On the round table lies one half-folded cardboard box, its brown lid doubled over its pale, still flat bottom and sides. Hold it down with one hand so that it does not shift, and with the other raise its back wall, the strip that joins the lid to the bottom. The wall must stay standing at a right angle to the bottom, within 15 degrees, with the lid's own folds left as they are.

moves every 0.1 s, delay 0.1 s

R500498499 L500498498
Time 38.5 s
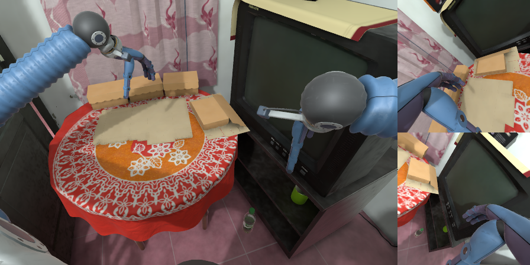C543 R558603345500600500546500589116t515473639i523611642m506611642r489611637e663551278 L445598418500600500454500411116t515527639i523389642m506389642r489389637e343590329

Lt508495502i500496499m500499500
Lt539472504i501482493m500490500r500495499
R501499498 Lt567433490i502471487m499466495r498480496
Lt561401465i503461475m499459490r495466489
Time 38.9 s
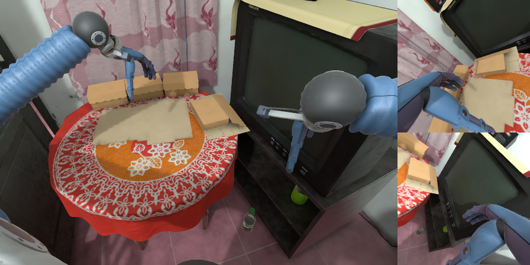C543 R558603345500600500546500589116t515473639i523611642m506611642r489611637e663550278 L445598418500600500454500411110t559497642i524371635m506374642r489380636e342590329

Lt515391446i502476483m498460482r493461480
Lt481422457i501488490m499475483r495476484
Li501492492m499485487r497488489
Lm500493492r499493493
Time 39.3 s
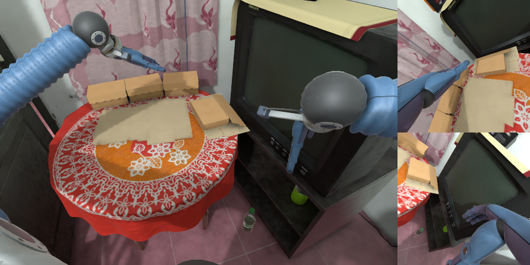C543 R558603345500600500546500589116t515473639i523611642m506611642r489611637e663551278 L445598418500600500454500411033t571385586i527344616m504331621r482342617e342590329

L501498499t491494497
Ri499500500m500498500
Ri497500500m499475498r500488501
Ri495500500m499442479r499450491
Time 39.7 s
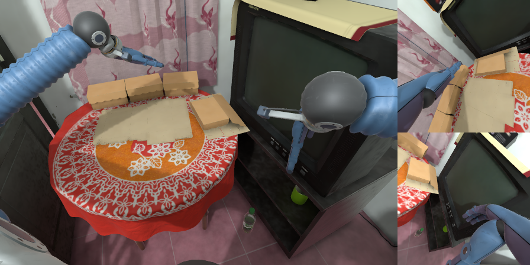C543 R558603345500600500546500589116t515473639i522611642m506609642r489611638e663551278 L445598418500600500454500411031t563380583i527340611m504328617r482337612e343590329

Ri494500500m500433453r500428464
Ri495500500m501455450r502440437
Rm502483464r502473446
hold
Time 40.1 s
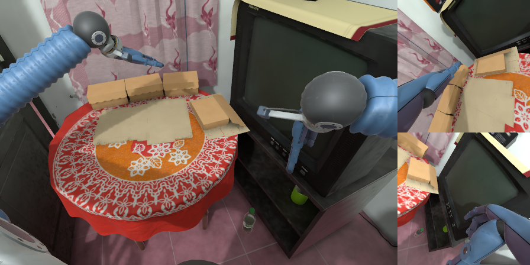C543 R558603345500600500546500589085t515473639i515611642m506536592r490532586e663551278 L445598418500600500454500411031t562379583i527340611m504328617r482337612e343590329

Rm500499493
Rm500500497r500500498
R500498499500489500500 L506496496500501500500
R500498499500473500500 L515495492501503500500
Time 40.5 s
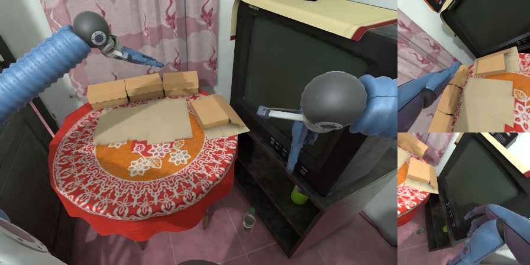C543 R558603345500600500544500590084t515473639i515611642m507534581r491531571e663551278 L445598418500600500454500411031t562379583i527340611m504328617r482337612e343590329

R501499498500460500500e521503468 L525493488501504501500
R502499498500452501500 L531493486500505501500
R501498499500451501500e519501467 L533494486500506500500
R501499499501455501500e514495474 L532498487500507499500
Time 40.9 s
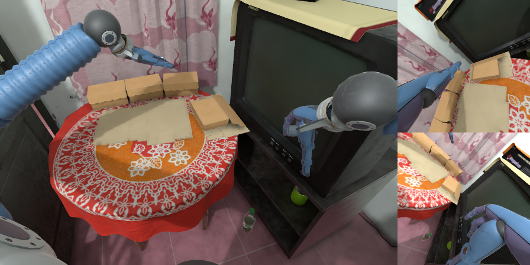C543 R558603345501600499478501597084t515473639i515611642m507534581r491531571e672552263 L457596413499600500447500415031t562379583i527340611m504328617r482337612e347590336

R500498499501458501500 L529499488500506500500
R500497500500459502500 L527500489500506500500
R500497500500459502500 L527501489500507500500
R501498499500460501500 L527503489499507500500
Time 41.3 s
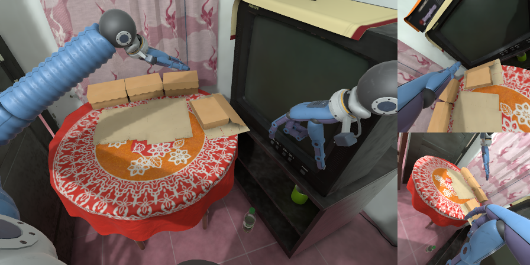C543 R558603345501600500431501572084t515473639i515611642m507534581r491531571e674550258 L468596409499600500440500420031t562379583i527340611m504328617r482337612e353594341

R501499499500459501500 L527506489499507500500
R500499499500458501500e491517518 L526510490500507500500
R500498499500455500500 L525513491500508500500
R500498499500450500500 L525517492500510500500
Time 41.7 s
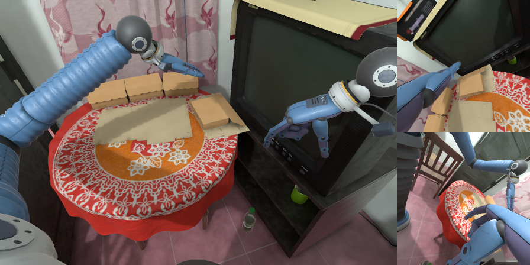C543 R558603345500600500402500520084t515473639i515611642m507534581r491531571e672556261 L479600405498600500432499427031t562379583i527340611m504328617r482337612e361601346

R499499501501454499500e480515533 L525521493500511500500
R499502505505470498500 L522526495499510500500
R498504509509484496500 L518527496499510500500
R498507513512489495500 L515528497500510500500
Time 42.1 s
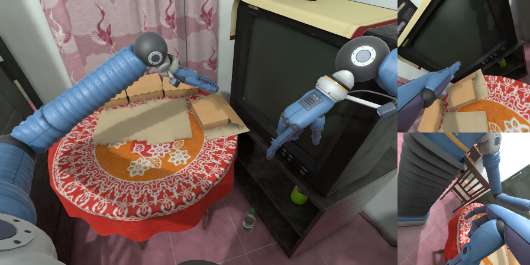C543 R557604347501600505406503466084t515473639i515611642m507534581r491531571e666562272 L489611403498600499422498438031t562379583i527340611m504328617r482337612e368608348

R497507516514489495500 L512527499500509500500
R497508517514488495500e493499511 L508528501500508500500
R497508517514488495500e492498511 L506527502500508500500
R497507518515488495500 L505526502500507500500
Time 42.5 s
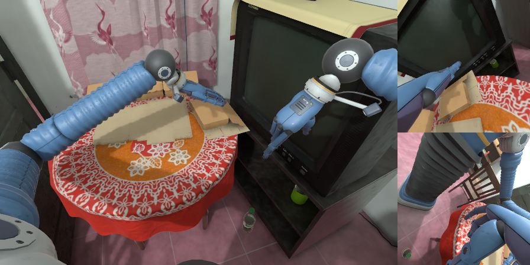C543 R556608356505597525414517452084t515473639i515611642m507534581r491531571e663561277 L493623404497600499414497449031t562379583i527340611m504328617r482337612e370613347

R497507517515488495500 L504524502500506500500
R496509517515488494500 L503523502500506500500
R496508518515489494500 L501521503500506500500
R496508518515489494500 L500519503500505500500
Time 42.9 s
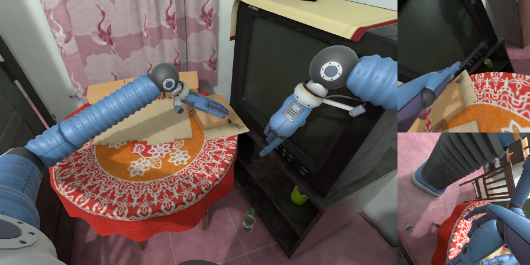C543 R555612365506588546425535443084t515473639i515611642m507534581r491531571e661562280 L495635405497600499409497458031t562379583i527340611m504328617r482337612e371617345

R496509517515489494500 L500518503500505500500
R495508518515489494500e495502507 L500516503500505500500
R494508518515490494500e495502507 L500514502500504500500
R494508518515490494500e494504507 L500512502500503500500
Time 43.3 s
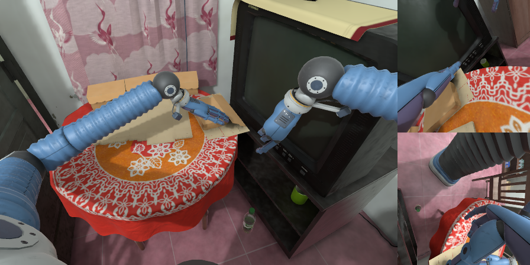C543 R552615375504576565439553442084t515473639i515611642m507534581r491531571e659563282 L494643407497600499407497465031t562379583i527340611m504328617r482337612e371619343

R494508518516490494500e494506506 L500510502501503500500
R494509518516490493500 L499509501
R493509518516491493500 L499508501500502500500
R492509519516491493500 L500505501
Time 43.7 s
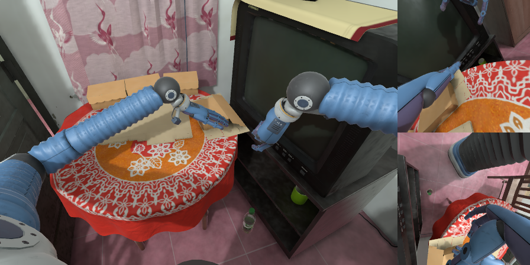C543 R549619385500556583455573450084t515473639i515611642m507534581r491531571e656565285 L494648408497600499405497469031t562379583i527340611m504328617r482337612e371621342

R492509519516491492500 L500503500500501500500
R491509519516492492500 L500501499
R490509519516493492500 L500500499500501500500
R490509519516493491500
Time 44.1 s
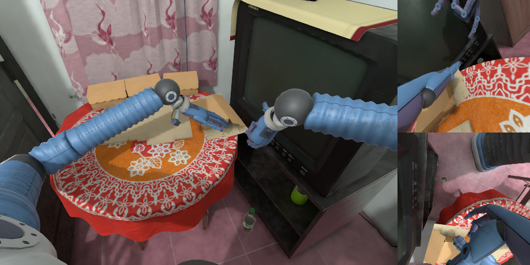C543 R545622393495539592468587462084t515473639i515611642m507534581r491531571e654568288 L494650409497600499405497470031t562379583i527340611m504328617r482337612e371621342

R490509519516494491500
R489509520516495491500
R488510519515495490500
R489509518515496490500
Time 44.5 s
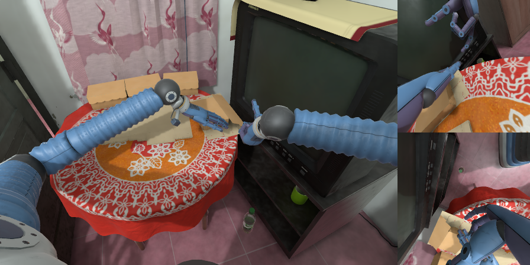C543 R539626404489515598485597483084t515473639i515611642m507534581r491531571e647575293 L494650409497600499405497470031t562379583i527340611m504328617r482337612e371621342

R490508516513497492500
R491506512511498493500
R494503508508499495500 L501498499
R497502503
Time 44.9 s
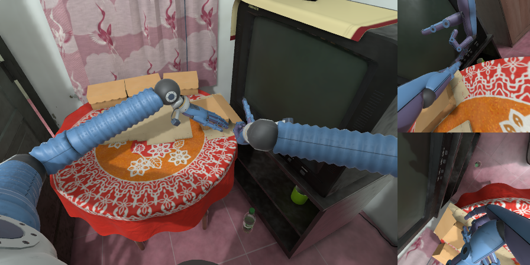C543 R535629410487501599496600499084t515473639i515611642m507534581r491531571e642581297 L494650408497600499405497470031t562379583i527340611m504328617r482337612e371621342

hold
hold
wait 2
R501497498 L500497499
R501496498 L500496498
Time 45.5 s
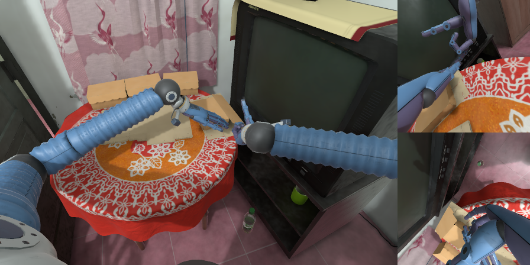C543 R535629410487500599496600499084t515473639i515611642m507534581r491531571e642581297 L494650409497600499405497470031t562379583i527340611m504328617r482337612e371621342

hold
hold
hold
L501501499
L501512499
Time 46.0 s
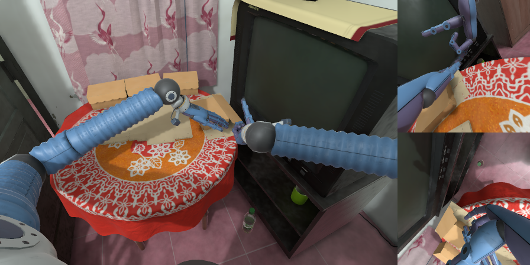C543 R535628410487500599496600499084t515473639i515611642m507534581r491531571e642581297 L494650408497600499405497470031t562379583i527340611m504328617r482337612e371621342

L500521499
L500522500
L500514500
hold
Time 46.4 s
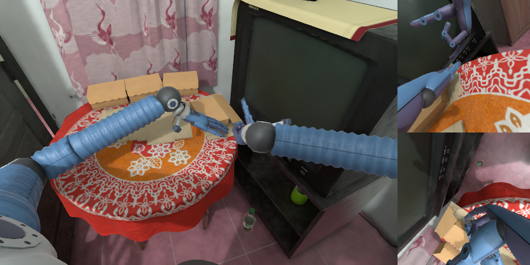C543 R535628410487500599496600499084t515473639i515611642m507534581r491531571e642581297 L494659409497600499405497470031t562379583i527340611m504328617r482337612e372624340

hold
L500499499
L500501499
L500501499
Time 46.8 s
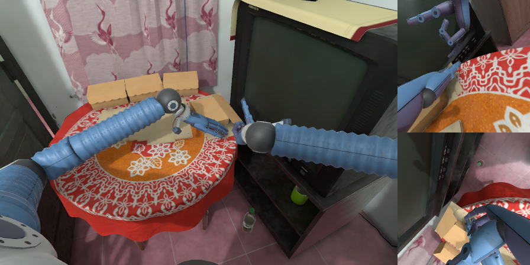C543 R535628410487500599496600499084t515473639i515611642m507534581r491531571e642581297 L494659409497600499405497470031t562379583i527340611m504328617r482337612e372624340

L500500499
L501500499
L501500499
L500500499
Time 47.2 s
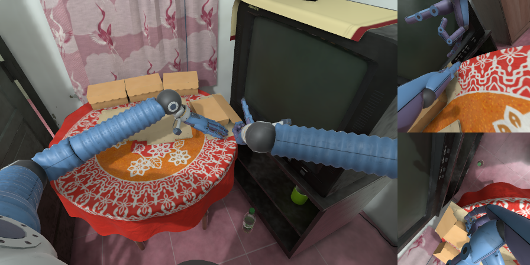C543 R535628410487500599496600499084t515473639i515611642m507534581r491531571e642581297 L494660409497600499405497470031t562379583i527340611m504328617r482337612e372624339

L500500499
hold
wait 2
L500499498
L500500498
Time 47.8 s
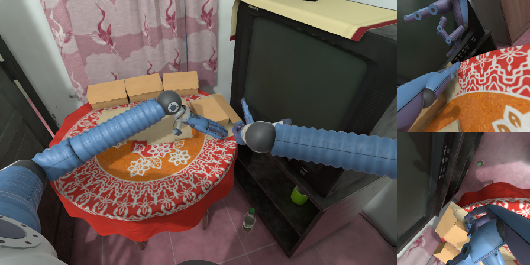C543 R535628410487500599496600499084t515473639i515611642m507534581r491531571e642581297 L494661409497600499405497470031t562379583i527340611m504328617r482337612e372625339

L500501499
L501501499
L501501499m500501502
hold
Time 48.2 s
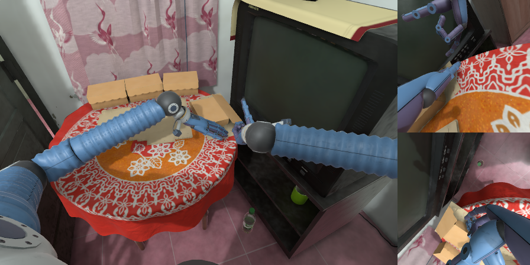C543 R535628410487500599496600499084t515473639i515611642m507534581r491531571e642581297 L494662409497600499405497470031t562379583i527340611m504328617r482337612e372625339

L500500499500500501500m500501502
hold
hold
R499509508
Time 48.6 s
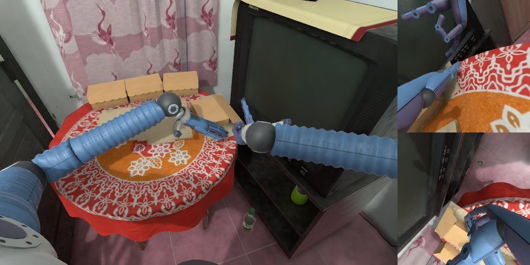C543 R535628410487500599496600499084t515473639i515611642m507534581r491531571e642581297 L494662409498600499405497470031t562379583i527340611m504327616r482337612e372625339

R497520517501500499500
R496522523 L500500499
R497516525 L500500499
R496510526 L500500499
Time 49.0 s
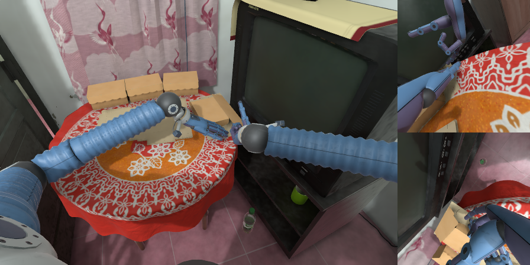C543 R534636418487499599497600500084t515473639i515611642m507534581r491531571e638585299 L494663409498600499405498470031t562379583i527340611m504326616r482337612e371625338

R497506526
R497501526 Lm500503503
R498499525 L501500499
R498498522 Lm500504504
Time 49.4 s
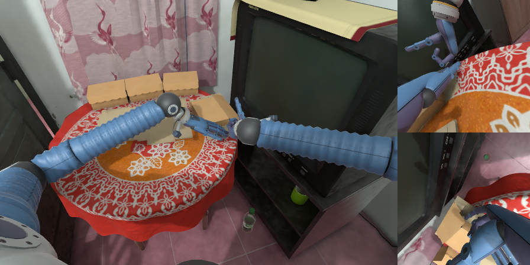C543 R532639431487499599497600500084t515473639i515611642m507534581r491531571e629586306 L494663409498600499405498470031t562379583i527340611m504327616r482337612e371625338

R498499519 L500500499
R498498514
R499497510 L500501499
R501494505 Lm499504505
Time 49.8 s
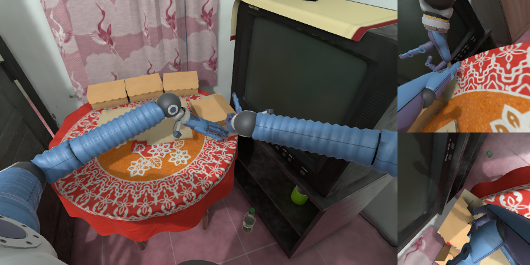C543 R532639438487500599497600500084t515473639i515611642m507534581r491531571e626585308 L494663409498600500405498470031t562379583i527340611m504327616r482337612e372625338

R501490501
R503487498502502499500 Lm499505506
R504486498504503498500
R506486498506503498500 Lm500505506
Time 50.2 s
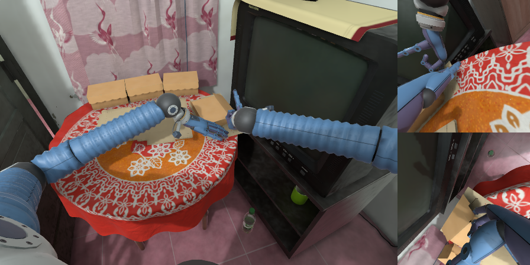C543 R533635438489497599499600503085t515473639i515611642m507534581r491531571e626584309 L494663409499600500405498470031t562379583i527340611m504326616r482337612e371625338

R509485499507504497500 Lm500506506
R512487500507504497500 Lm500506507
R514489500507504497500
R516493501508504497500 L500501499
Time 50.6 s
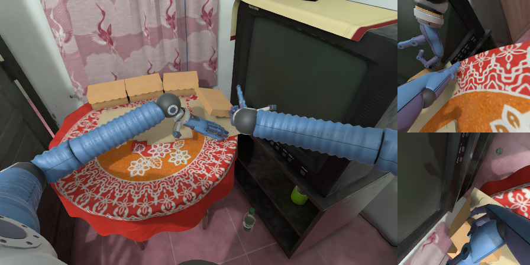C543 R537630439494488599503599512085t515473639i515611642m507534581r491531571e627585307 L494663409499600500405499470031t562379583i527340611m504327616r482337612e371625338

R516495501508504497500 Lm499506507
R517497503505503498500i501499500
R517498504
R516500504 Lm499506506
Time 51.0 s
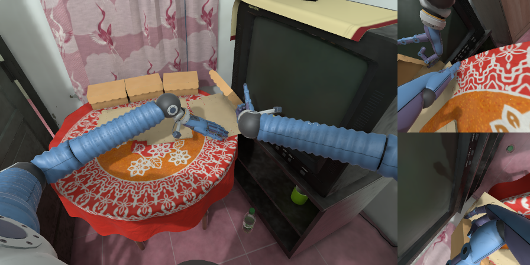C543 R544628440497481598506598519084t515473639i515611642m507534581r491531571e628587306 L494663409499600500405499470031t562379583i527340611m504327617r482337612e371625338

R514502504
R511503503
R509502502 Lm500507507
R507501501i499501500
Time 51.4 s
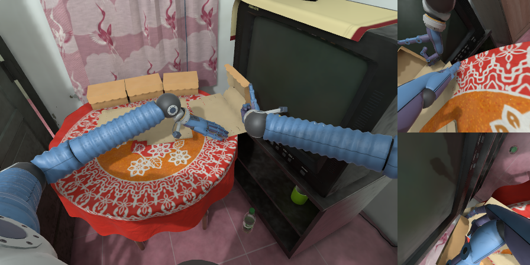C543 R549630442498481598506598519084t515473639i515610642m507534581r491531571e630588304 L494663409499600500405499470031t562379583i527340611m504327616r482337612e371625338

R504501500
R502500499 Lm500507508
R501498498
R501497493500500499500
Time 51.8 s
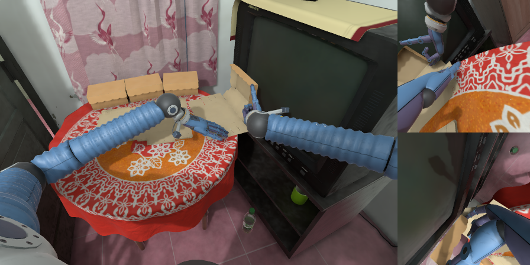C543 R550631443498481598506598519084t515473639i514611642m507534581r491531571e631588304 L494663409499600500405499470031t562379583i527340611m504327617r482337612e371625338

R502497486500499498500
R502497481499497494500
R503498479499496489500t500502501i500498500 Lm499508508
R504499479498494486500t500505502i501494500
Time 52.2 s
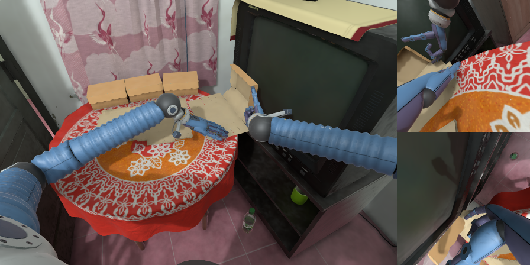C543 R551630437494482598512597519084t515473639i514611642m507534581r491531571e634586302 L494663409499600500405499470031t562379583i527340611m504327617r482337612e371625338

R505503479498493484500t500508502i501491500 L500501499m499508508
R508505483498493483500t500510502i500490500
R508509487498493483500t500506500i500495500 Lm500508509
R508509492497493484500t500503500i500499500
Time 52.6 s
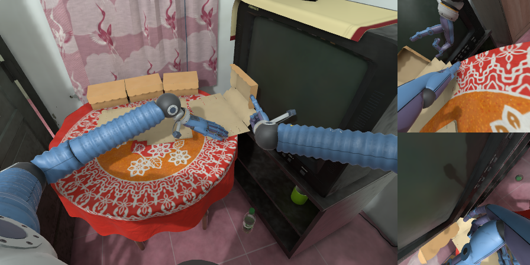C543 R553633429480488597533592518068t515483641i515600642m507534581r491531571e639578300 L494663409499600500405499470031t562379583i527340611m504328617r482337612e371625338

R507509496497494485500t500507502i500492501m500500498r500500499
R505504498499496490500t500501500i500498500m500500499r501500500
Rt500503500i500497500
Rt500498499i500502500m500500501
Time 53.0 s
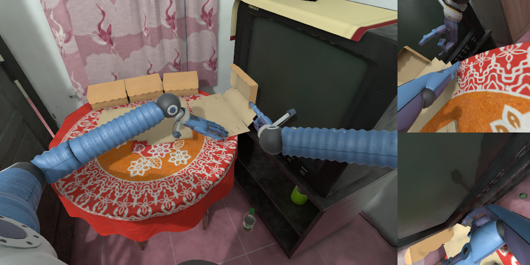C543 R554637428471494596548586519062t515488642i515596643m507534579r492531570e640572301 L494663409499600500405499470031t562379583i527340611m504328617r482337612e371625338

Ri500501500
Rr499500500
R500500501499499496500
R500505505499496489500
R499506511499495488500
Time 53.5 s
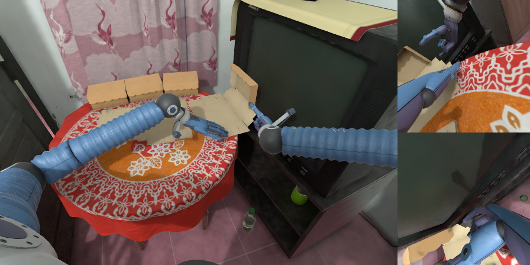C543 R554638428470497595551584519064t515486641i515597642m507534580r491531570e640571301 L494663409499600500405499470031t562379583i527340611m504328618r482337612e371626338

R497504515500498493500
R495500519500500497500
R492499521
R492497521500500501500 Lm499508508
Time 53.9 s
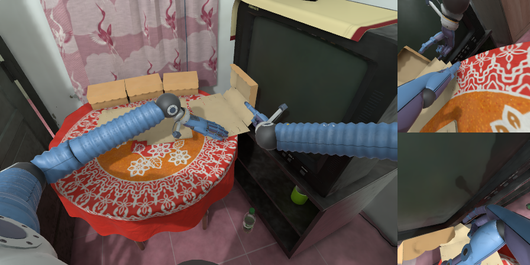C543 R552640435466500594559578521064t515486641i515597642m507534580r491531570e634569306 L494663409499600500405499470031t562379583i527340611m504328618r482337612e371625338

R492496519500500502500
R493495514499500502500
R494494508499500502500
R496493503
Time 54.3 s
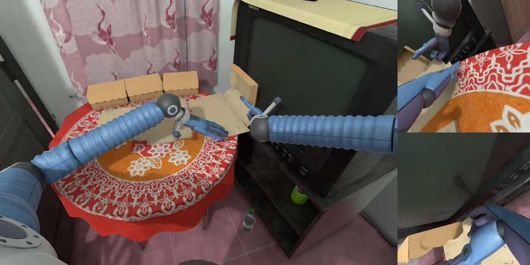C543 R549639443466500594557580520064t515486641i515597642m507534580r491531570e628569310 L495663409499600500405499470031t562379583i527340611m504328617r482337612e371625338

R496493499 Lm499507508
R495493497
R493492496
R491492496501500498500
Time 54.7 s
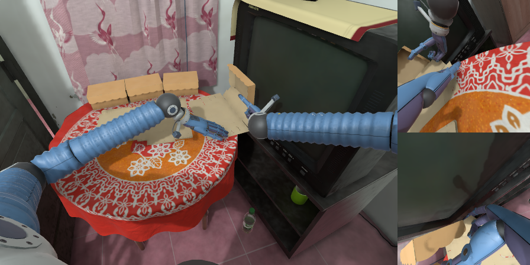C543 R547637443466500594556580520064t515486641i515597642m507534580r491531570e627568311 L494663409499600500405499470031t562379583i527340611m504327617r482337612e371625338

R490493495501500497500
R489494495501500497500
R490494495502500496500
R490496495502500495500
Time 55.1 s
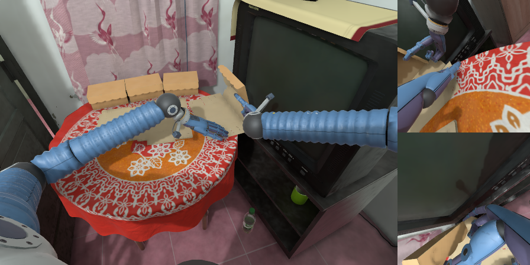C543 R542635442466500594560577521064t515486641i515597642m507534580r491531570e625566312 L495663409499600500405499470031t562379583i527340611m504327617r482337612e371625338

R491497496502500495500 Lm500508508
R492497496502500495500
R494498497502500496500
R496499498501500497500
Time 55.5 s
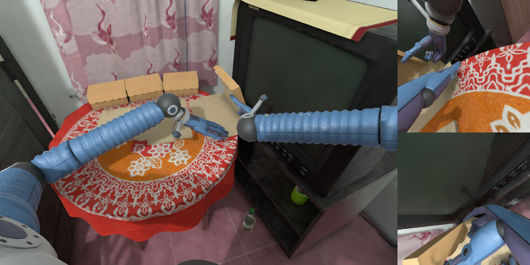C543 R539634440466500594565572523064t515486641i515597642m507534580r491531570e622565314 L495663409499600500405499470031t562379583i527340611m504328617r482337612e371625338

Ri500499500
R502498496501500499500
R506499490501500497500
R510499482501500496500
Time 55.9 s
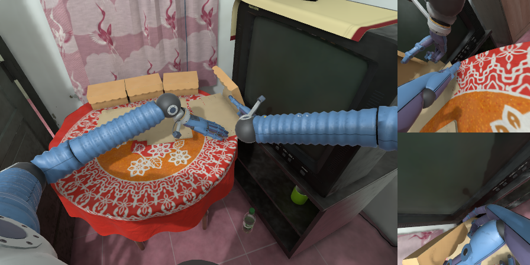C543 R539635438466500594568569524064t515486641i515597642m507534580r491531570e622565314 L495663409499600500405499470031t562379583i527340611m504328617r482337612e371626338

R515498474501500497500e514495492
R516496465501500498500e524506484
R515492456e533514476
R512488450t500496500i500504500
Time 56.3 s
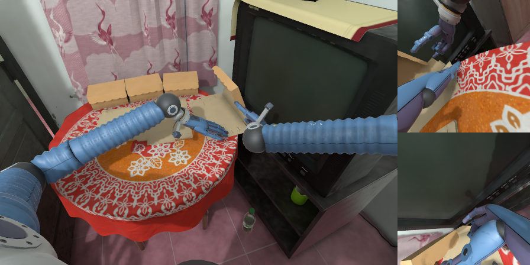C543 R545634424466501594571566525064t515486641i515597642m507534580r491531570e633566307 L495663409499600500405499470031t562379583i527340611m504328617r482337612e371626338

R507482448501500500500t500494500i500508500
R502480450t500491499i500510500
R498480456t500491498i500510500
R497485469
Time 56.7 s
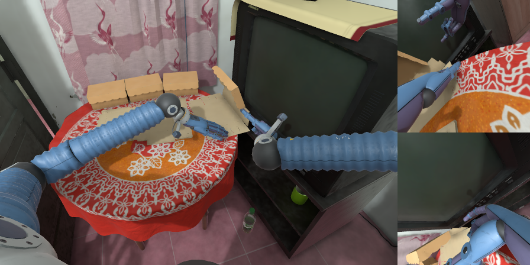C543 R547627406467500594571566525077t515478641i515606642m507534580r491531570e642563300 L494663409499600500405499470031t562379583i527340611m504328617r482337612e371625338

R498492486
R500497497
Lm500508509
hold
L500500499
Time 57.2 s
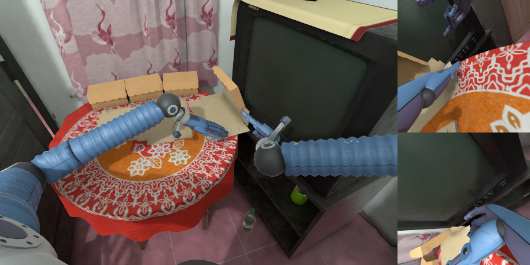C543 R546625401467500594571566525084t515473639i515611642m507534580r491531570e645561298 L494663409499600500405499470031t562379583i527340611m504328618r482337612e371626338

L502497499
L504492500m499507508
L505484501
L505475500m500506506
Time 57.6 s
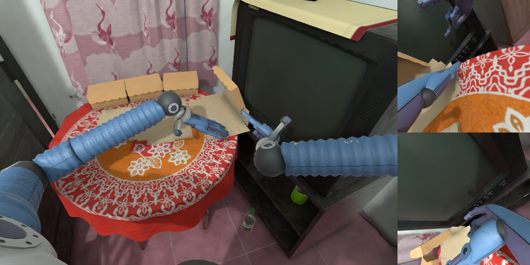C543 R546625401466500594571566525084t515473639i515611642m507534580r491531570e644561298 L496660409498600499405498470028t562379583i527340611m504334625r482337612e373625340

L502464498m500499498
L498458494m500495494
L491459490m500492491
L485465486
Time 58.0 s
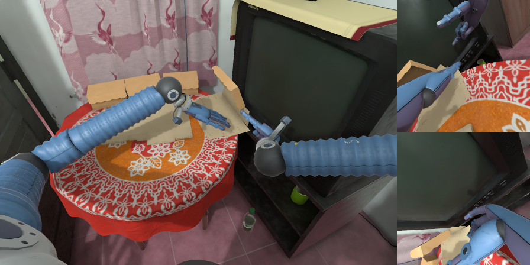C543 R546625401466500594571566525084t515473639i515611642m507534580r491531570e644561298 L495646408497600499405497470029t562379583i527340611m504332622r482337612e373621343

L485474486
L487482488
L493491492
hold
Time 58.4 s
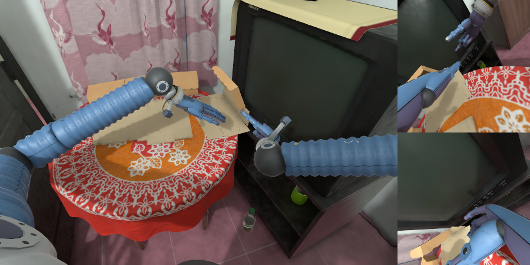C543 R546625401466500594571566525084t515473639i515611642m507534580r491531570e645561298 L489637403496600499405496470031t562379583i527340611m504328618r482337612e366614342

hold
hold
R500498498
hold
hold
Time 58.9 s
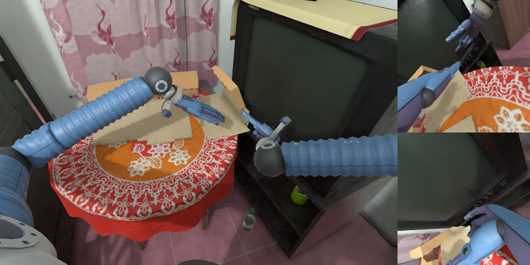C543 R546625401466500594571566525084t515473639i515611642m507534580r491531570e645561298 L489637403496600499405496470031t562379583i527340611m504328618r482337612e365614342

hold
hold
hold
hold
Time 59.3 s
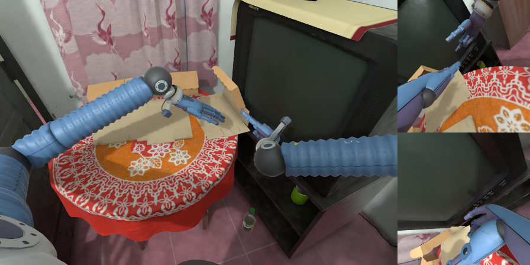C543 R546625400466500594571566525084t515473639i515611642m507534580r491531570e645561298 L489637403496600499405496470031t562379583i527340611m504328618r482337612e365613342

hold
hold
hold
hold
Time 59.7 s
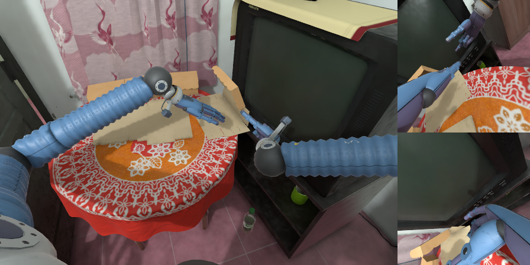C543 R546625400466500594571566525084t515473639i515611642m507534580r491531570e645561298 L489637403496600499405496470031t562379583i527340611m504328618r482337612e365613342

done
